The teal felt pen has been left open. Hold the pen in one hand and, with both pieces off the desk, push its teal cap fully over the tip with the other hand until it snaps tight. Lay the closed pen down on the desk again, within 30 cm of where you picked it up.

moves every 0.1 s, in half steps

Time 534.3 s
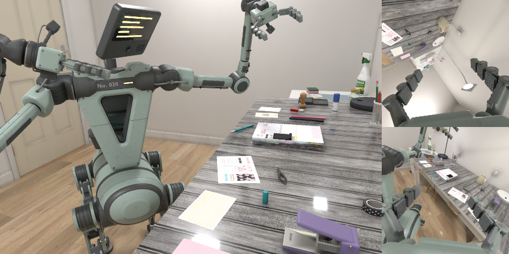C519 R440524434587533536539498408116e348579418 L573500488526539412591459509116e551556569

R500500500500500500460 L500500500500500500460
R509504495500502502460 L492504489504502497460
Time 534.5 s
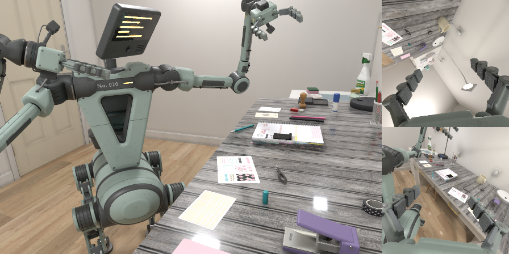C519 R440524434587533536539498408116e348579418 L573500488526539412591459509116e551556569

R524510487501506506460 L482510472509506495460
R543516476499510510500 L468520454517510490500
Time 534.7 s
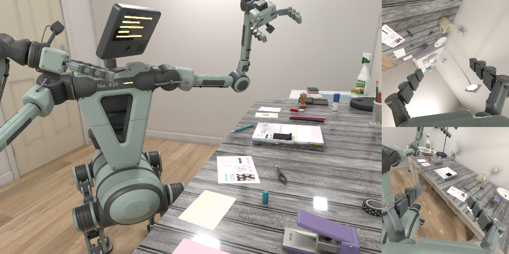C519 R443525433587535535538499407113e349578418 L571501485525541412590457506113e551555569

R560522468500514512460 L454528442524514485460
R568526463500518514460 L449536436528516482460
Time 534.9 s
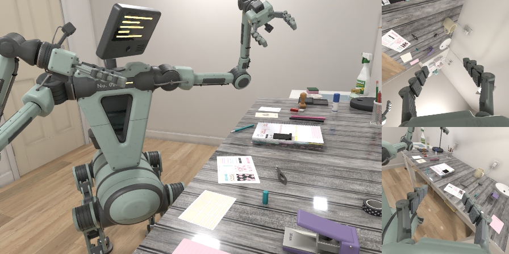C519 R451528428587541529532501405082e352576416 L565505477523549416587450494082e552551568

R569528461500518514460 L448540440528516484460
R570528462500518514466 L449544448528516484460
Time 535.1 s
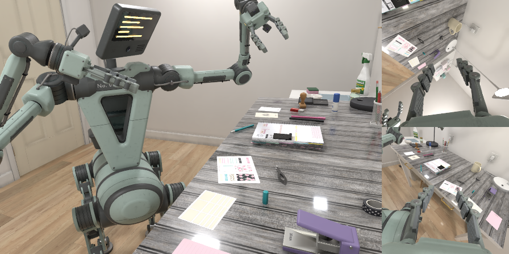C519 R459531424586546524525503403052e355573414 L559509470522557421583446484052e553546567

R572530462500520514500 L452548456530516484468
R569530461500520514500 L455552464530516484500
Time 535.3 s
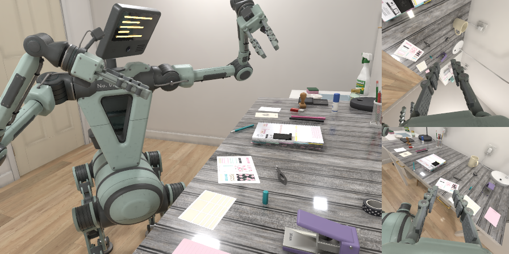C519 R466534420585550518518504402040e360570412 L554515466521565427578444473027e553541566

R569530461500518514500 L458554471530514484500
R570530462500518516500 L463556479530514486500
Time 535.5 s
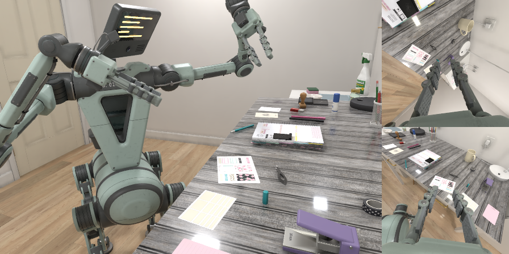C519 R472537417583554514514505401040e365568411 L551519464522570431574443465028e554536564

R570530462500520516500e559478492 L466558486530514486500
R570530462500520514500 L471558496533512488500
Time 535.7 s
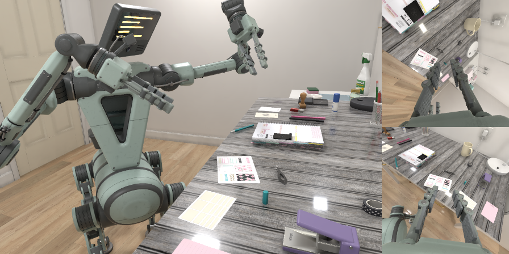C519 R482541412579560507505506400040e371565410 L546527462523578441567444452028e554533562

R570532462500518514500 L474560503533510488500
R568534463500518514500 L480562513533510488500
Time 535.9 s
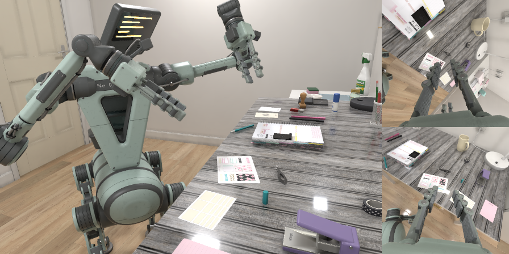C519 R487544409577564504500506400040e378563409 L544532462524582448564446445028e554529560

R568536463500518514500 L485562522535508487500
R568536463500520514500 L488562532535508489500
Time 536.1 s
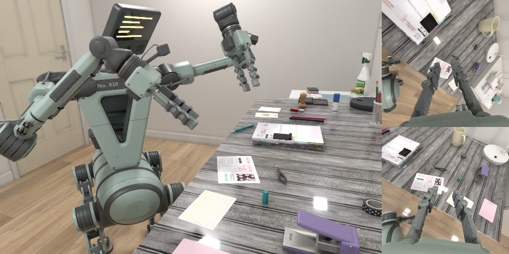C519 R496549403572569498491506401040e384560409 L542541465528588461558452434028e554527559

R568536463500520514500 L491564541535506491500e503502490
R566538465500518514500 L495566553535504493500
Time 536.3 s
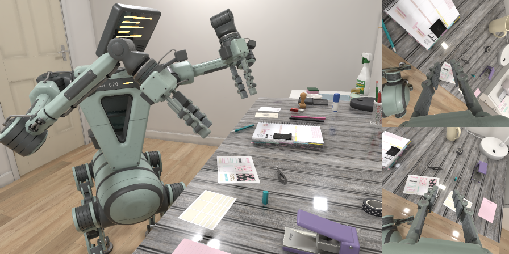C519 R504553400568573493484506401040e391557410 L541548470530591472555460427028e554527558

R566540465500518514500 L498566561538502495500
R555534473498516512500 L499554557532502496500
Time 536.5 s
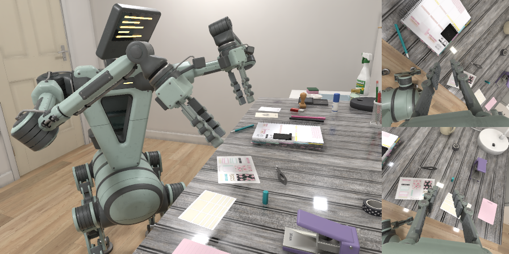C519 R511557396563577489477505403040e398554412 L541555477532593485554469422028e555529558

R538526481499512508500 L500538544522500499500
R524518485499508506500 L501526534516500500500
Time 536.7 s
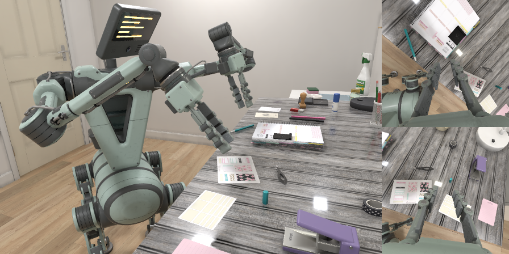C519 R514560394560579487474504404040e403553413 L541559482532594491554474420028e555531559

R522518487499506504500 L500524532514500500500
R525518489499506504500 L500526532514498500500
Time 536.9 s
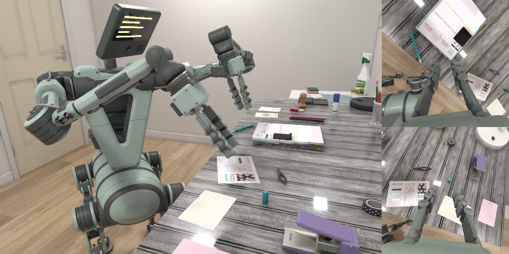C519 R516561393559580485472503404040e405552414 L541561484533594495554477419028e555533560

R523516489501508504500 L500524530512498500500e495504511
R519514491501506504500 L499520526510498499500e494494515
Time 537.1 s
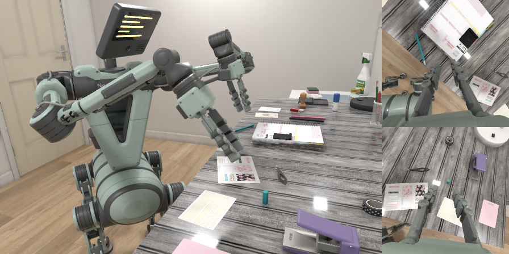C519 R519563392557581484470503405040e408551415 L541564488532595500554481418028e554534561

R515514492499504504500 L499516524508500499500e492492515
R513516492499504504500 L499518522510500501500e494492515
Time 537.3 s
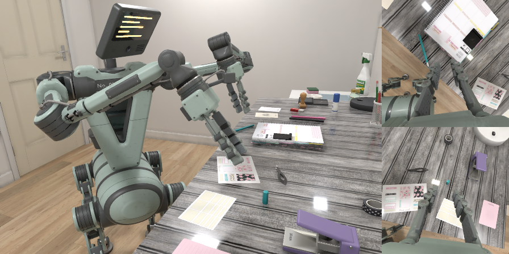C519 R521565390555582483468502405040e410550416 L541566491533594503554484417028e554533563

R513514492501506504500 L501518522510498501500e495494511
R515514492501506504500 L499518524508498501500e494498515
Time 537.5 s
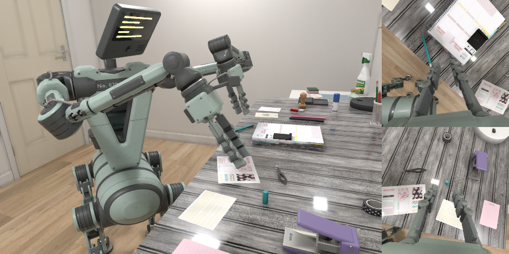C519 R522566390553583482466502406040e413549417 L541568493533594506555486417028e553533564

R515514492501504504500 L499516524508498501500e494496517
R515516494501504504500 L499518524508498501500e490486517
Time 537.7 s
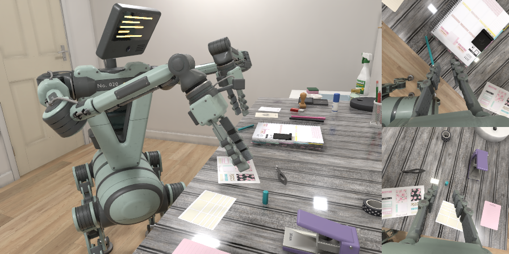C519 R524568389551584482464501407040e415549418 L541570496533594510555489417028e553533566

R519526489499506504500 L499528536512498500500e478458533
R526538486499506504500 L497538551516496502500e464422547
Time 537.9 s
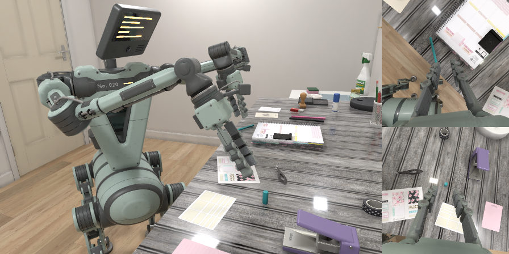C519 R526572387549585480462500407040e418548420 L541573500532593515556494417028e550529570

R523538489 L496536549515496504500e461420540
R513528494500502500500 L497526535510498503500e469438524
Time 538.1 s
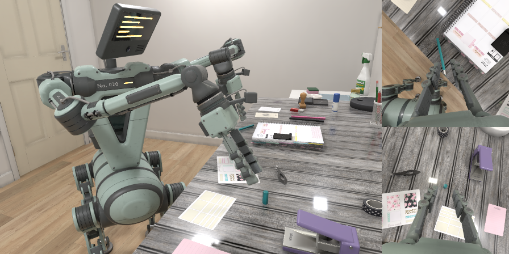C519 R528576386548585480461500408040e421549422 L541577505531593520557499418028e546519574

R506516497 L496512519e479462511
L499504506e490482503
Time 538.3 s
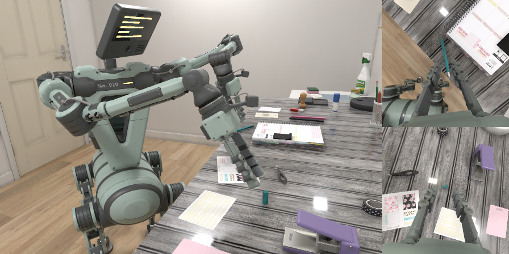C519 R529577386549585479461500408040e421549422 L540578507531593522557500418028e544515576

hold
hold
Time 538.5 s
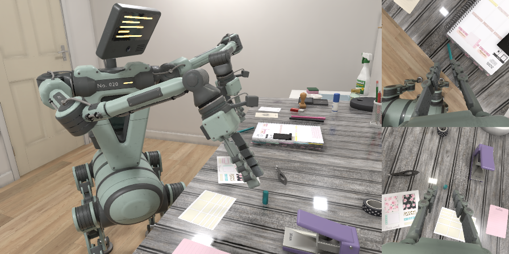C519 R529577386549585479461500408040e421549422 L540578507531593521557500418028e543514576

L496500486e508498483
L494500471e515492464
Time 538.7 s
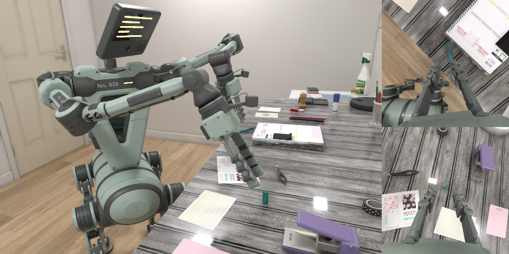C519 R529577386549585479461500408040e421550422 L540578505531593521557500418028e544514574

L493500463e514480454
L493500461e508468453
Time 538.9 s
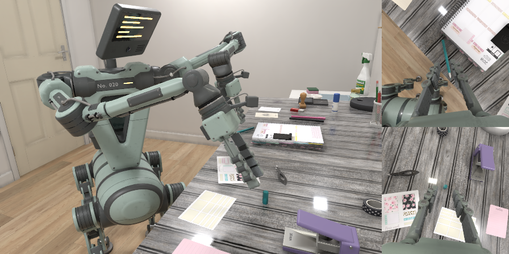C519 R529577386549585479461500408040e421550422 L539578501531593522557500418028e546512569

L494500467e505470461
L495500476e503480473
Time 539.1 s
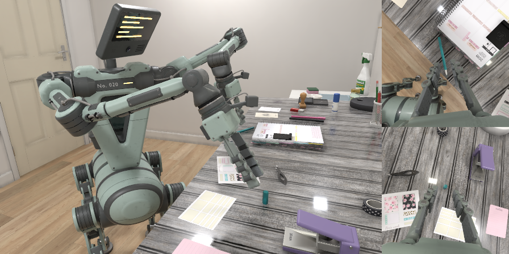C519 R529577386549585479461500408040e421550422 L538578497531593522557500418028e546508564

L496500488e502494488
hold
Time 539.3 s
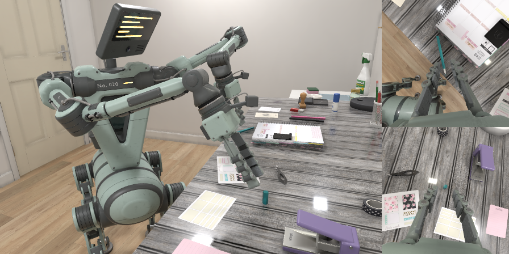C519 R529577386549585479461500408040e421550422 L538578497531593522557500418028e547507562

hold
hold
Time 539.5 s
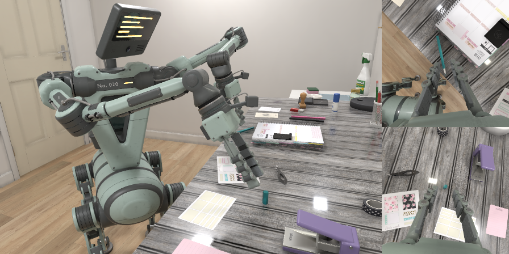C519 R529577386549585479461500408040e421550422 L538578496531593521557500418028e547507563

R506512497500500500485 L506502513500500500494e490496517
R513524494 L512506527e480488533
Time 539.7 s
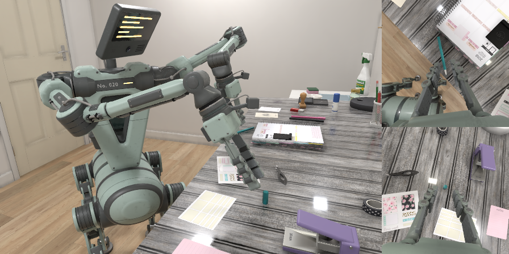C519 R529578386549585479461500408040e421550423 L538579498531593521557500418028e546507564

R517530494 L511522525e487498526
R517530492 L508540515
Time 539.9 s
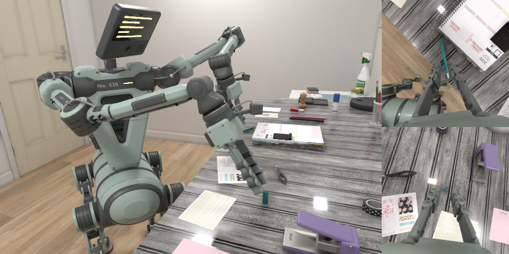C519 R531582385549585479461500408025e423550424 L540582501531593521557500418022e544506567

R515530494 L507544507
R511524494 L507536505
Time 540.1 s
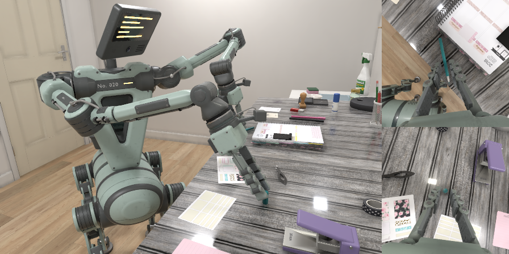C519 R533585384548585480461500408025e425551425 L541586501531593521558500418022e545508567

R508514497 L504524503
R506508497 L502514502
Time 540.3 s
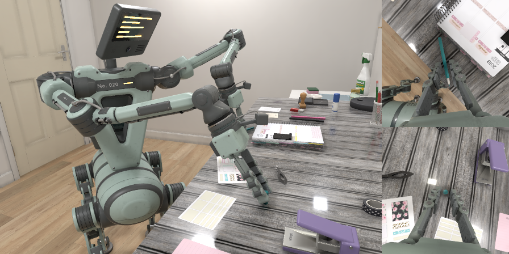C519 R534587384549585479461500408025e426551426 L541589502531593521558500418022e546509567

R504504497 L500506500
L500504500
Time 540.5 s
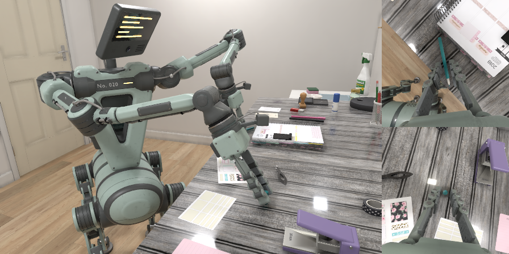C519 R534587384549585479461500408025e427551427 L541589502531593521557500418022e546509567

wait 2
R500500500500500500475 L500504500500500500490
L500504500500500500490
L500504500500500500490
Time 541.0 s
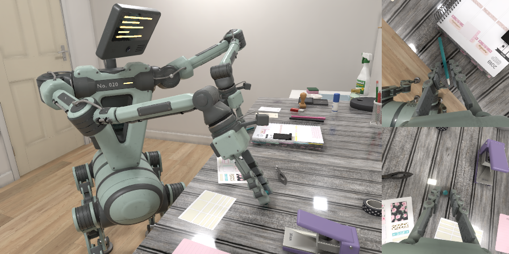C519 R534587384549585479461500408025e427551427 L541589502531593522557500418022e546510567

hold
hold
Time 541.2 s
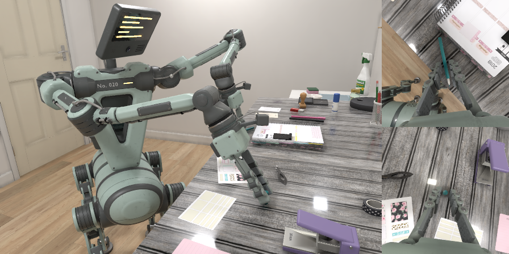C519 R534587384549585479461500408018e427551427 L541589502531593522557500418015e546510567

L500502500500500500485
hold
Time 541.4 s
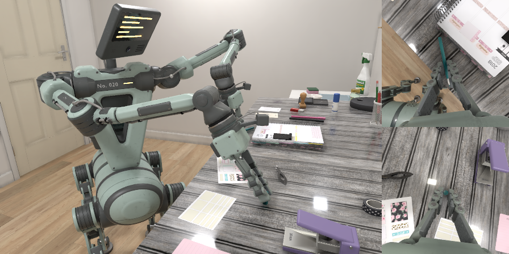C519 R534587384549585479461500408012e426551427 L541589502531593522557500418009e546510567

L500502500
hold
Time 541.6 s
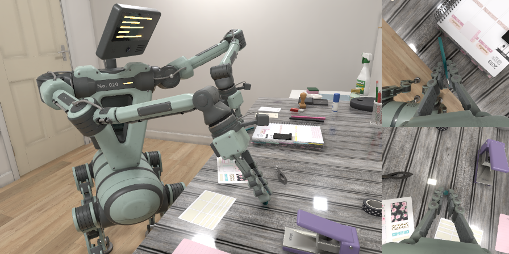C519 R534587384549585479461500408012e426551427 L541589502531593522557500418008e546510567

hold
R500490502 L500494500
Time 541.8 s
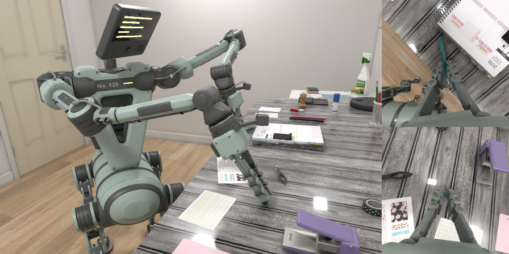C519 R534587384549585479461500408012e426551427 L541589502531593522557500418008e546510567

R499470506 L500480500
R496446517501498496500 L501462496499500504500
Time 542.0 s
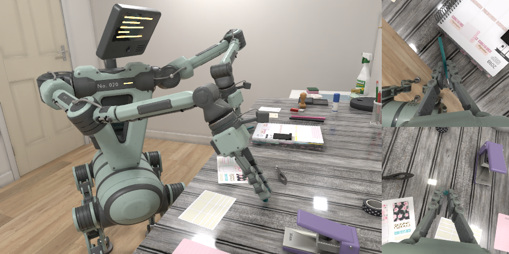C519 R534584384549585479461500408012e426550426 L541587502531593522557500418008e545509567

R494428531506496487500 L503446490497502510500
R492422545512494480500 L504442483496502517500
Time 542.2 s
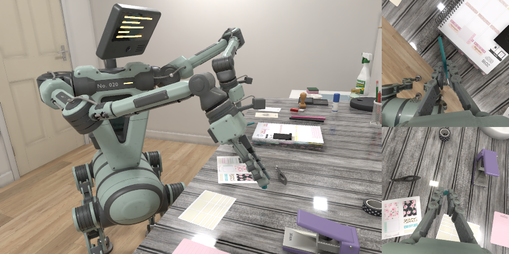C519 R534576387553583481462503408012e423549424 L541582501527594520557501418008e544508569

R490426560515492474500 L505444479495504521500
R491436570514490470500e454540476 L506448473495504523500
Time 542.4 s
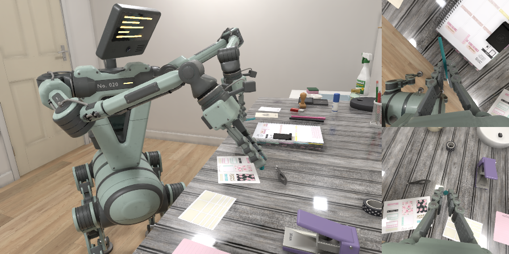C519 R532568394561578487465511407012e418551420 L542575498520596518556504417008e543508571

R490442574514490470500e462550485 L508452467495504523500
R490448576516490472500e466546490 L509458462495504523500
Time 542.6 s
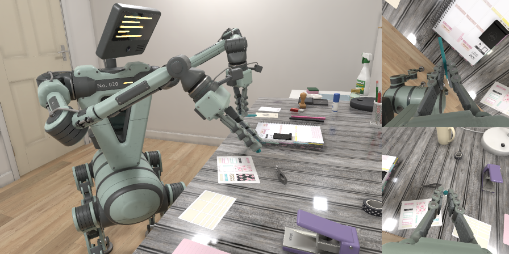C519 R531561402570571493470519406012e414556419 L543570495511598516554508416008e544509570

R490452580516490472500 L511460458495504521500
R491454584516490470500 L512464454495504521500
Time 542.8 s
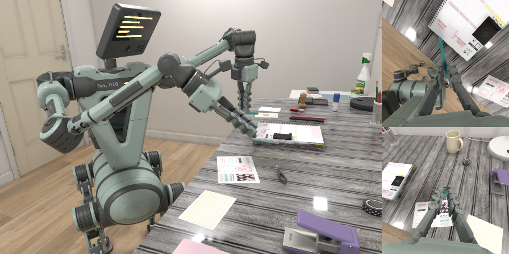C519 R530556411577563499476528407012e410561418 L544565490503599514552511415008e546508566

R489458586516490470500 L514468450493504521500
R492464590516490470500 L513472448493504523500
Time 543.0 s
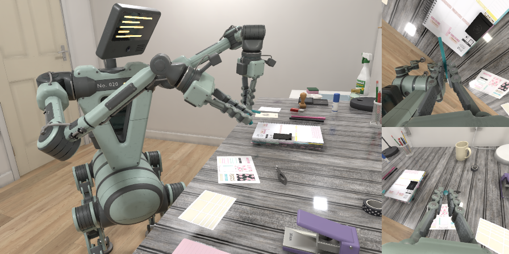C519 R529551420584554505483535408012e407566418 L545562485495599512549513414008e546506562

R494466590516490470500 L513476448493504523500
R496470591514490470500 L515478446493504521500
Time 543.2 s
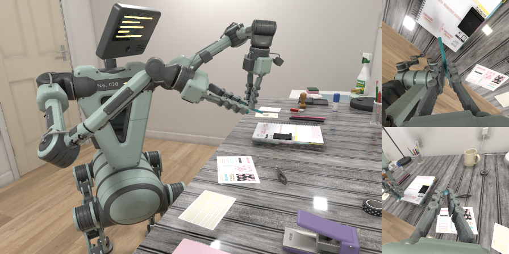C519 R528547430590543510490542410012e406572420 L547559479486598511547516413008e547503557

R498474593514490470500e502566532 L515480444493502521500
R501482587514490472500 L513484448492502519500
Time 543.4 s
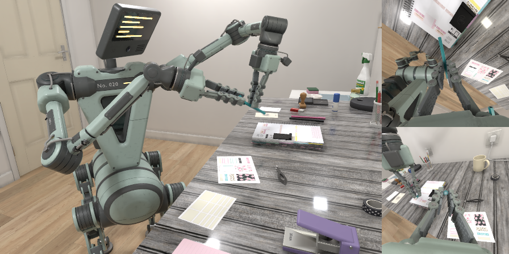C519 R528545437593535514496546411012e406579423 L548557474480598509545517412008e547501551

R506492574513492476500 L512490456494504517500
R510500557508494483500 L509492464496502513500
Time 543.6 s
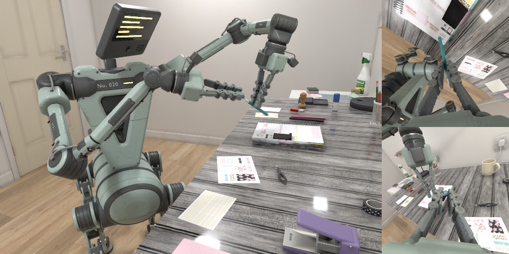C519 R529543448595523520506551414012e407585427 L549555468471596507542519411008e547500546

R513506539503496492500 L507494475497500506500
R513508520 L504496485
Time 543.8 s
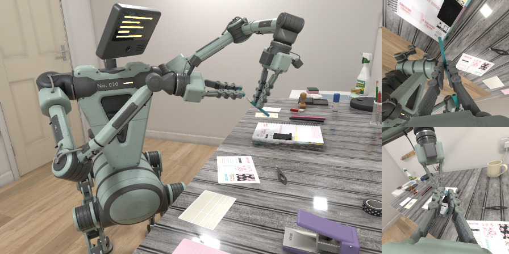C519 R530543453596518521509552415012e408588429 L550554465468595506541520411008e547499543

hold
hold
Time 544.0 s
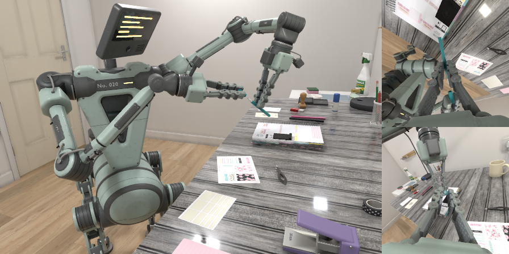C519 R531544454596519522509552415012e409588430 L550554464469595506541519411008e547499542

hold
hold
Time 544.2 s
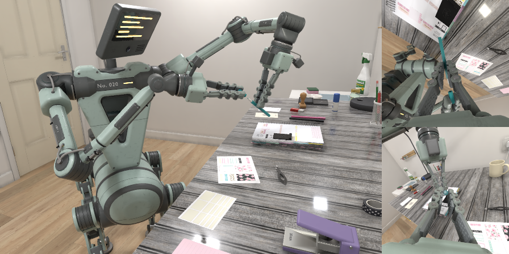C519 R531544454596519522509552415012e409588430 L550554464469595506541519411008e547499543

R502504500
R504506501
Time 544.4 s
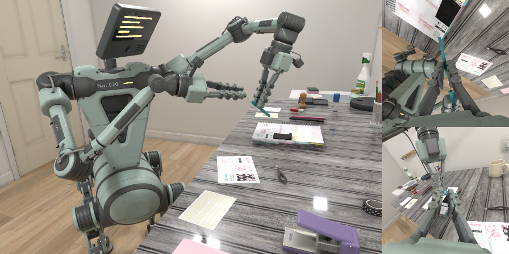C519 R531544454596519522509552415012e409588430 L550554464469595506541519411008e547499543

R506508503
R508508503
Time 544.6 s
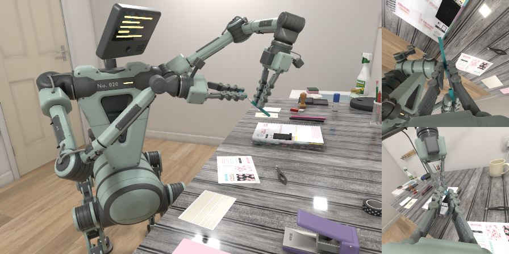C519 R532545454596519522509552415012e409589430 L550554464469595506541519411008e547499543

R513512506
R515516510
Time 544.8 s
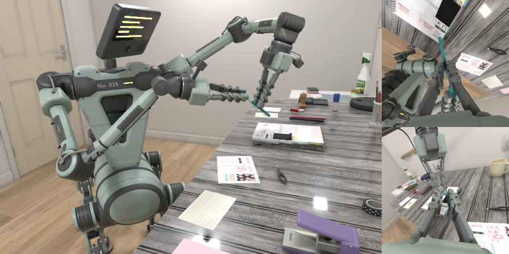C519 R533547455596519522509552415012e410589431 L550554464469595506541519411008e547499543

R518516512
R516514512
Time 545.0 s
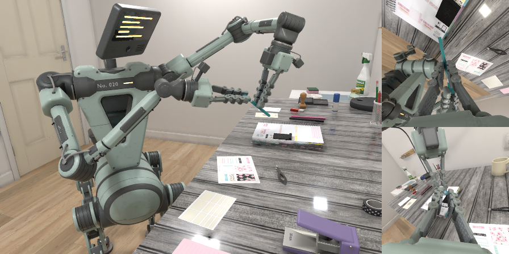C519 R535548456596519522509552415012e411590432 L550554464469595506541519411008e547499543

R515514510
R513512508
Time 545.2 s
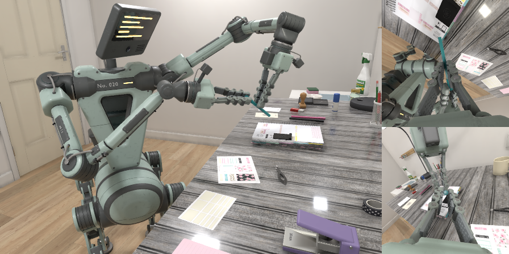C519 R537549457596519522509552415012e412590433 L550554464469595506541519411008e547499543

R513512506 L500500500
R513514508
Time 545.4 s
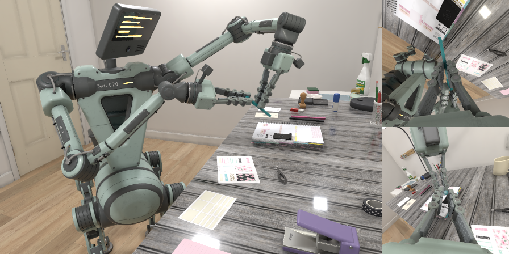C519 R538550457596518521509552415012e412591433 L551555464470595506542519411008e547499542

hold
hold
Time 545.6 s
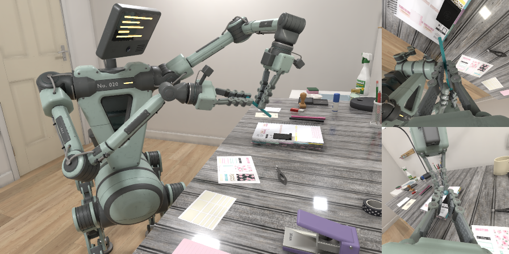C519 R538550458596518521509552415012e412591434 L551555464470595507542519411008e547499542

R502502502
R496498499
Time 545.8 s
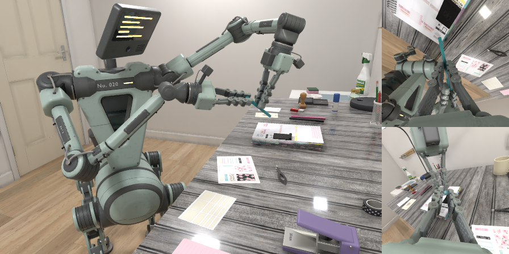C519 R537550457596518521509552415012e412591434 L551555464469595506541519411008e547499542

R493494495
R493494495
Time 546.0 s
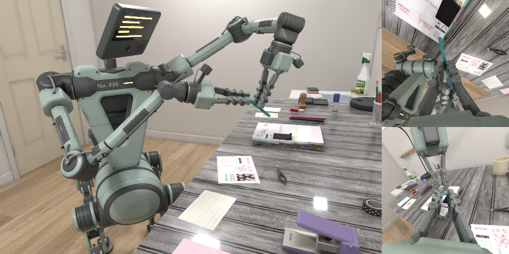C519 R537550457596519522509552415012e412591433 L550554464469595506541519411008e547499543

R495496495
hold
hold
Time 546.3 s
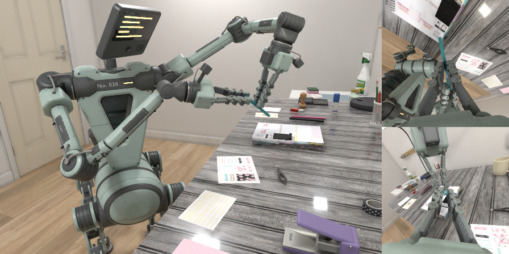C519 R536549457596519522509552415012e412590433 L550554464468595506541519411008e547499542

R500500500
hold
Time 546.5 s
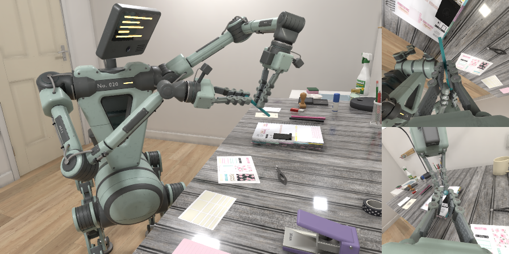C519 R537549457596519522509552415012e412590433 L550554464469595506541519411008e547499542

hold
hold
R500500500
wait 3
R500500500500500500524
hold
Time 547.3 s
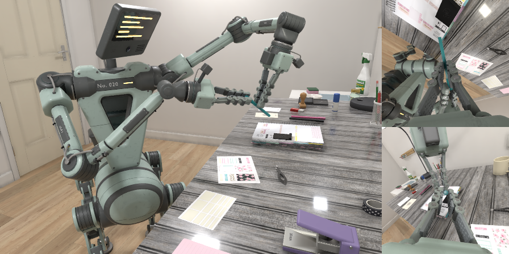C519 R537549457596519522509552415012e412590433 L550554464469595506541519411008e547499542

hold
hold
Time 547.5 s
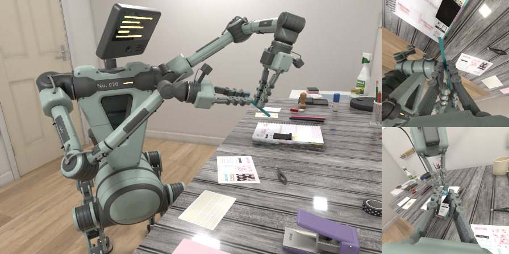C519 R537549457596519522509552415020e412590433 L550554464469595506541519411008e547499542

hold
hold
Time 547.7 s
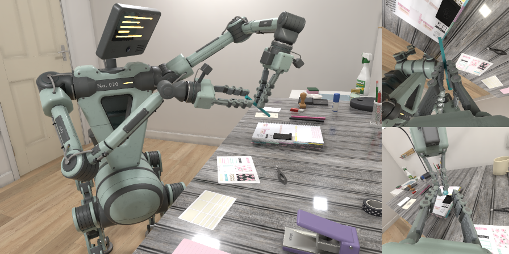C519 R537549457596519522509552415036e412590433 L550554464469595506541519411008e547499542

R496498497 L502502502
R480488488 L508510511502498498500
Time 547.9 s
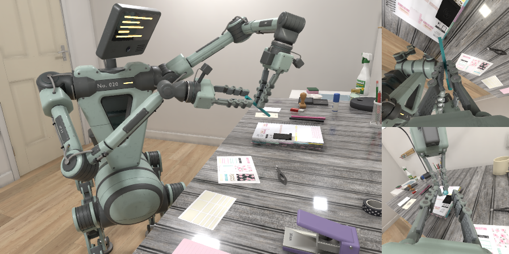C519 R536549457596519522509552415036e411590433 L551554464469595506541519411008e547499543

R465480478 L511518525503496496500
R458476471497502508500 L505522540506490487500
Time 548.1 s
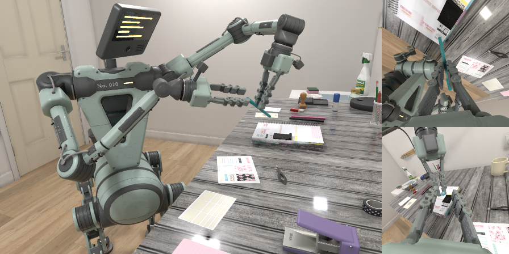C519 R533547455596519521509552415036e409590431 L552556467470595506543519412008e548500545

R462476469492504517500 L495526551509484479500
R468478468489506522500 L487524554511480476500
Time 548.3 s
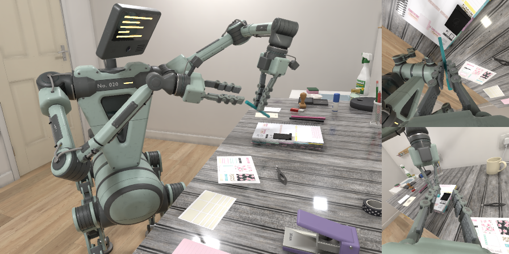C519 R528545451595525519505550414036e407585427 L551559472477597508549518415008e547502551

R473482465487508526500 L483524553513480476500
R479484462486508528500 L481526551513480476500
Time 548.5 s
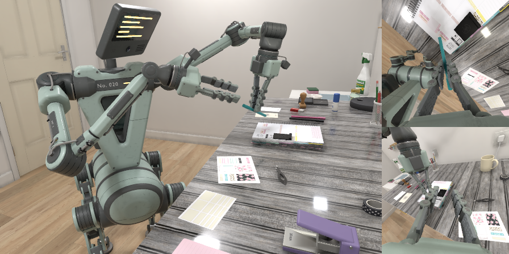C519 R525543447592535515497546411036e407579423 L550562478486598510558517420008e547503556

R481482460486508528500 L478526549513480476500
R484484458486510528500 L476530546513480478500
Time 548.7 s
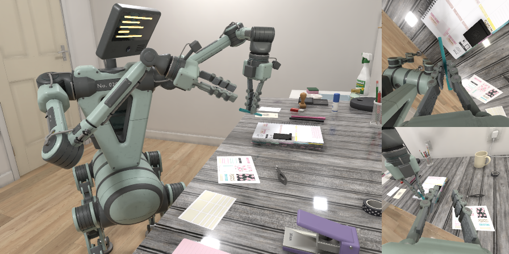C519 R523541444590543512492542410036e408570420 L548564482492599513563515424008e546503560

R488484455488510528500 L478534543513480476500
R493488461489508526500 L479540541513480476500
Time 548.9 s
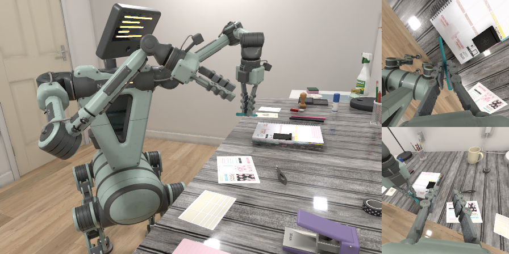C519 R521539438583555505483535408036e409562418 L545569488502598518572511431008e544502562

R494490469490506519500 L480544535511480478500
R497494474492504515500 L482548529511480478500
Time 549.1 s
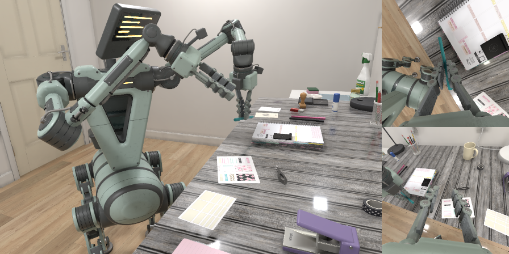C519 R521538435579561501478530407036e410556417 L543574492509597523578507437008e543500562

R499496480493504511500 L485550524511482478500
R501498490497502506500 L490550517508486483500
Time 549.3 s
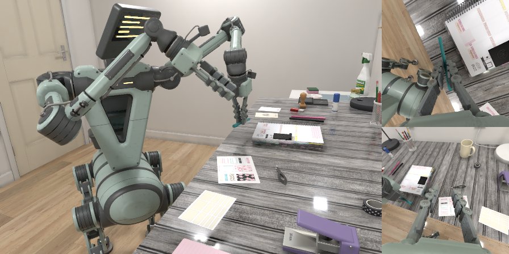C519 R521537432576565498475526407036e411553417 L541579495516595528582503443008e542497559

L493548509505490489500
L497538504
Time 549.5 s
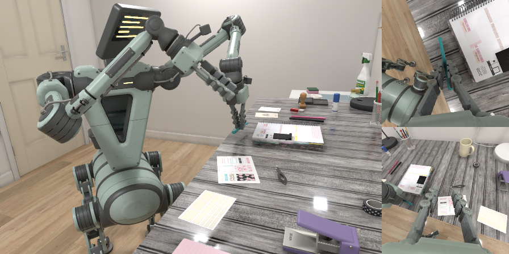C519 R521537432575566498475526407036e412552417 L540585496519593531585500447008e543496555

L498528502
L498516502
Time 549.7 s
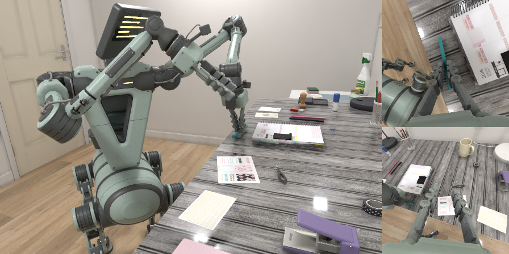C519 R521537432575566498475526407036e411552417 L540587496519593531585500447008e544497554

L500508500
hold
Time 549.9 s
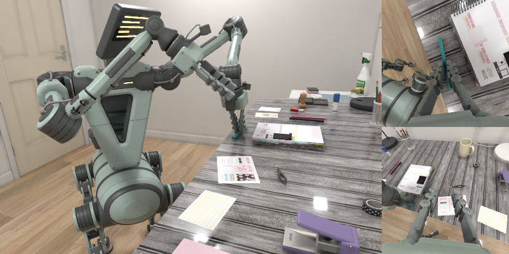C519 R521537432575566498475526407036e411552417 L540589497519593531585500447008e544497554

hold
L500502500500500500520
hold
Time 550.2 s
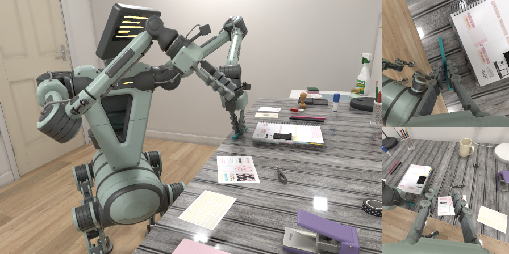C519 R521537432575566498475526407036e411552417 L540589497519593531585500447008e544497554

hold
hold
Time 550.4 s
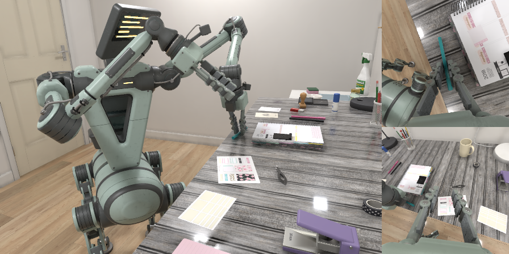C519 R521537432575566498475526407036e411552417 L540589497519593531585500447015e544497554

hold
hold
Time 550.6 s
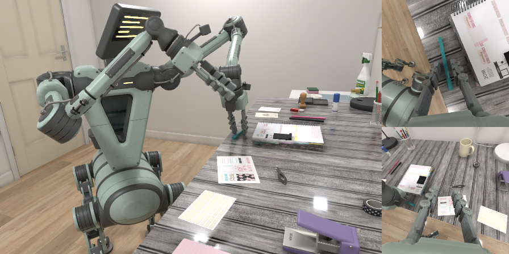C519 R521537432575566498475526407036e411552417 L540589497519593531585500447028e544497554

L500496498
L497478496
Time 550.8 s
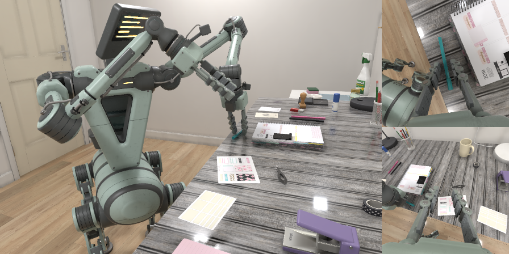C519 R521537432575566498475526407036e411552417 L540589497519593531585500447028e544497554

L495456493
L492432487
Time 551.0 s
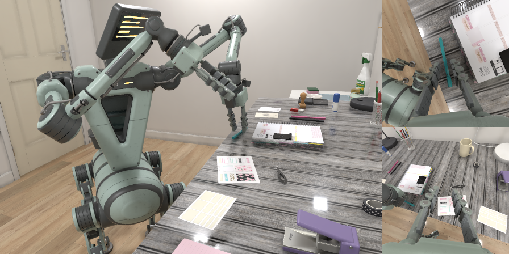C519 R521537432575566498475526407036e411552417 L539584496519593531585500447028e543496555

L489416481
L489410479
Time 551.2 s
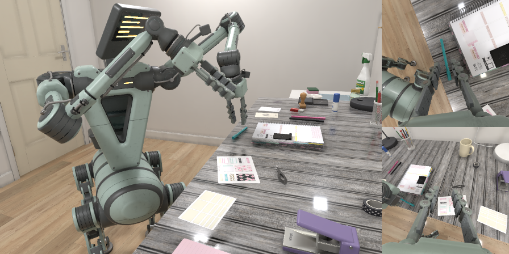C519 R521537432575566498475526407036e411552417 L538575494519593531585500447028e540492555

L487414480
L490430483
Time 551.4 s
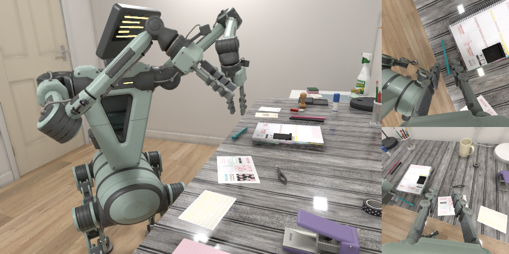C519 R521537432575566498475526407036e411552417 L537565492519593531585500447028e537488555

L492452489
L497476494
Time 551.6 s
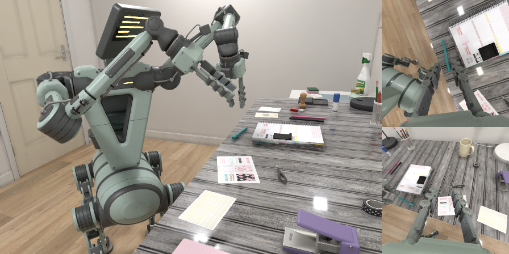C519 R521537432575566498475526407036e411552417 L536559490519593531585500447028e536486554

hold
hold
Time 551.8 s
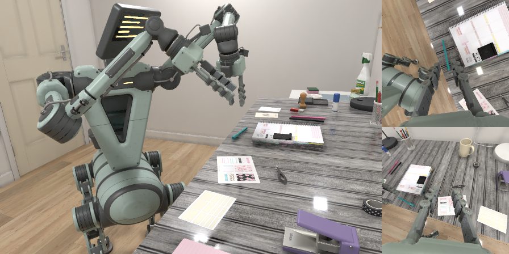C519 R521537432575566498475526407036e411552417 L536558490519593531585500447028e535486554

hold
hold
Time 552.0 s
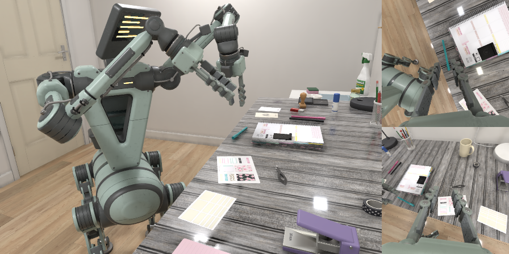C519 R521537432575566498475526407036e411552417 L536559490519593531585500447028e535486554

hold
hold
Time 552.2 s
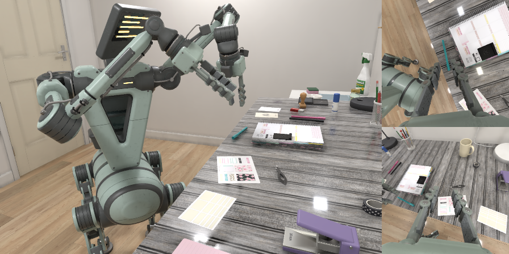C519 R521537432575566498475526407036e411552417 L536559490519593531585500447028e535486554

hold
hold
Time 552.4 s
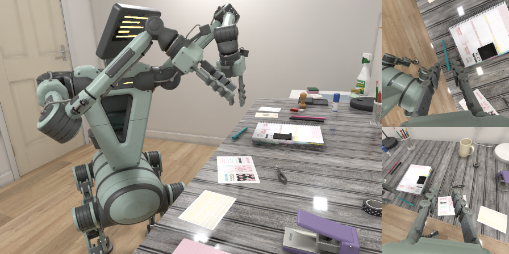C519 R521537432575566498475526407036e411552417 L536559490519593531585500447028e535486554

done
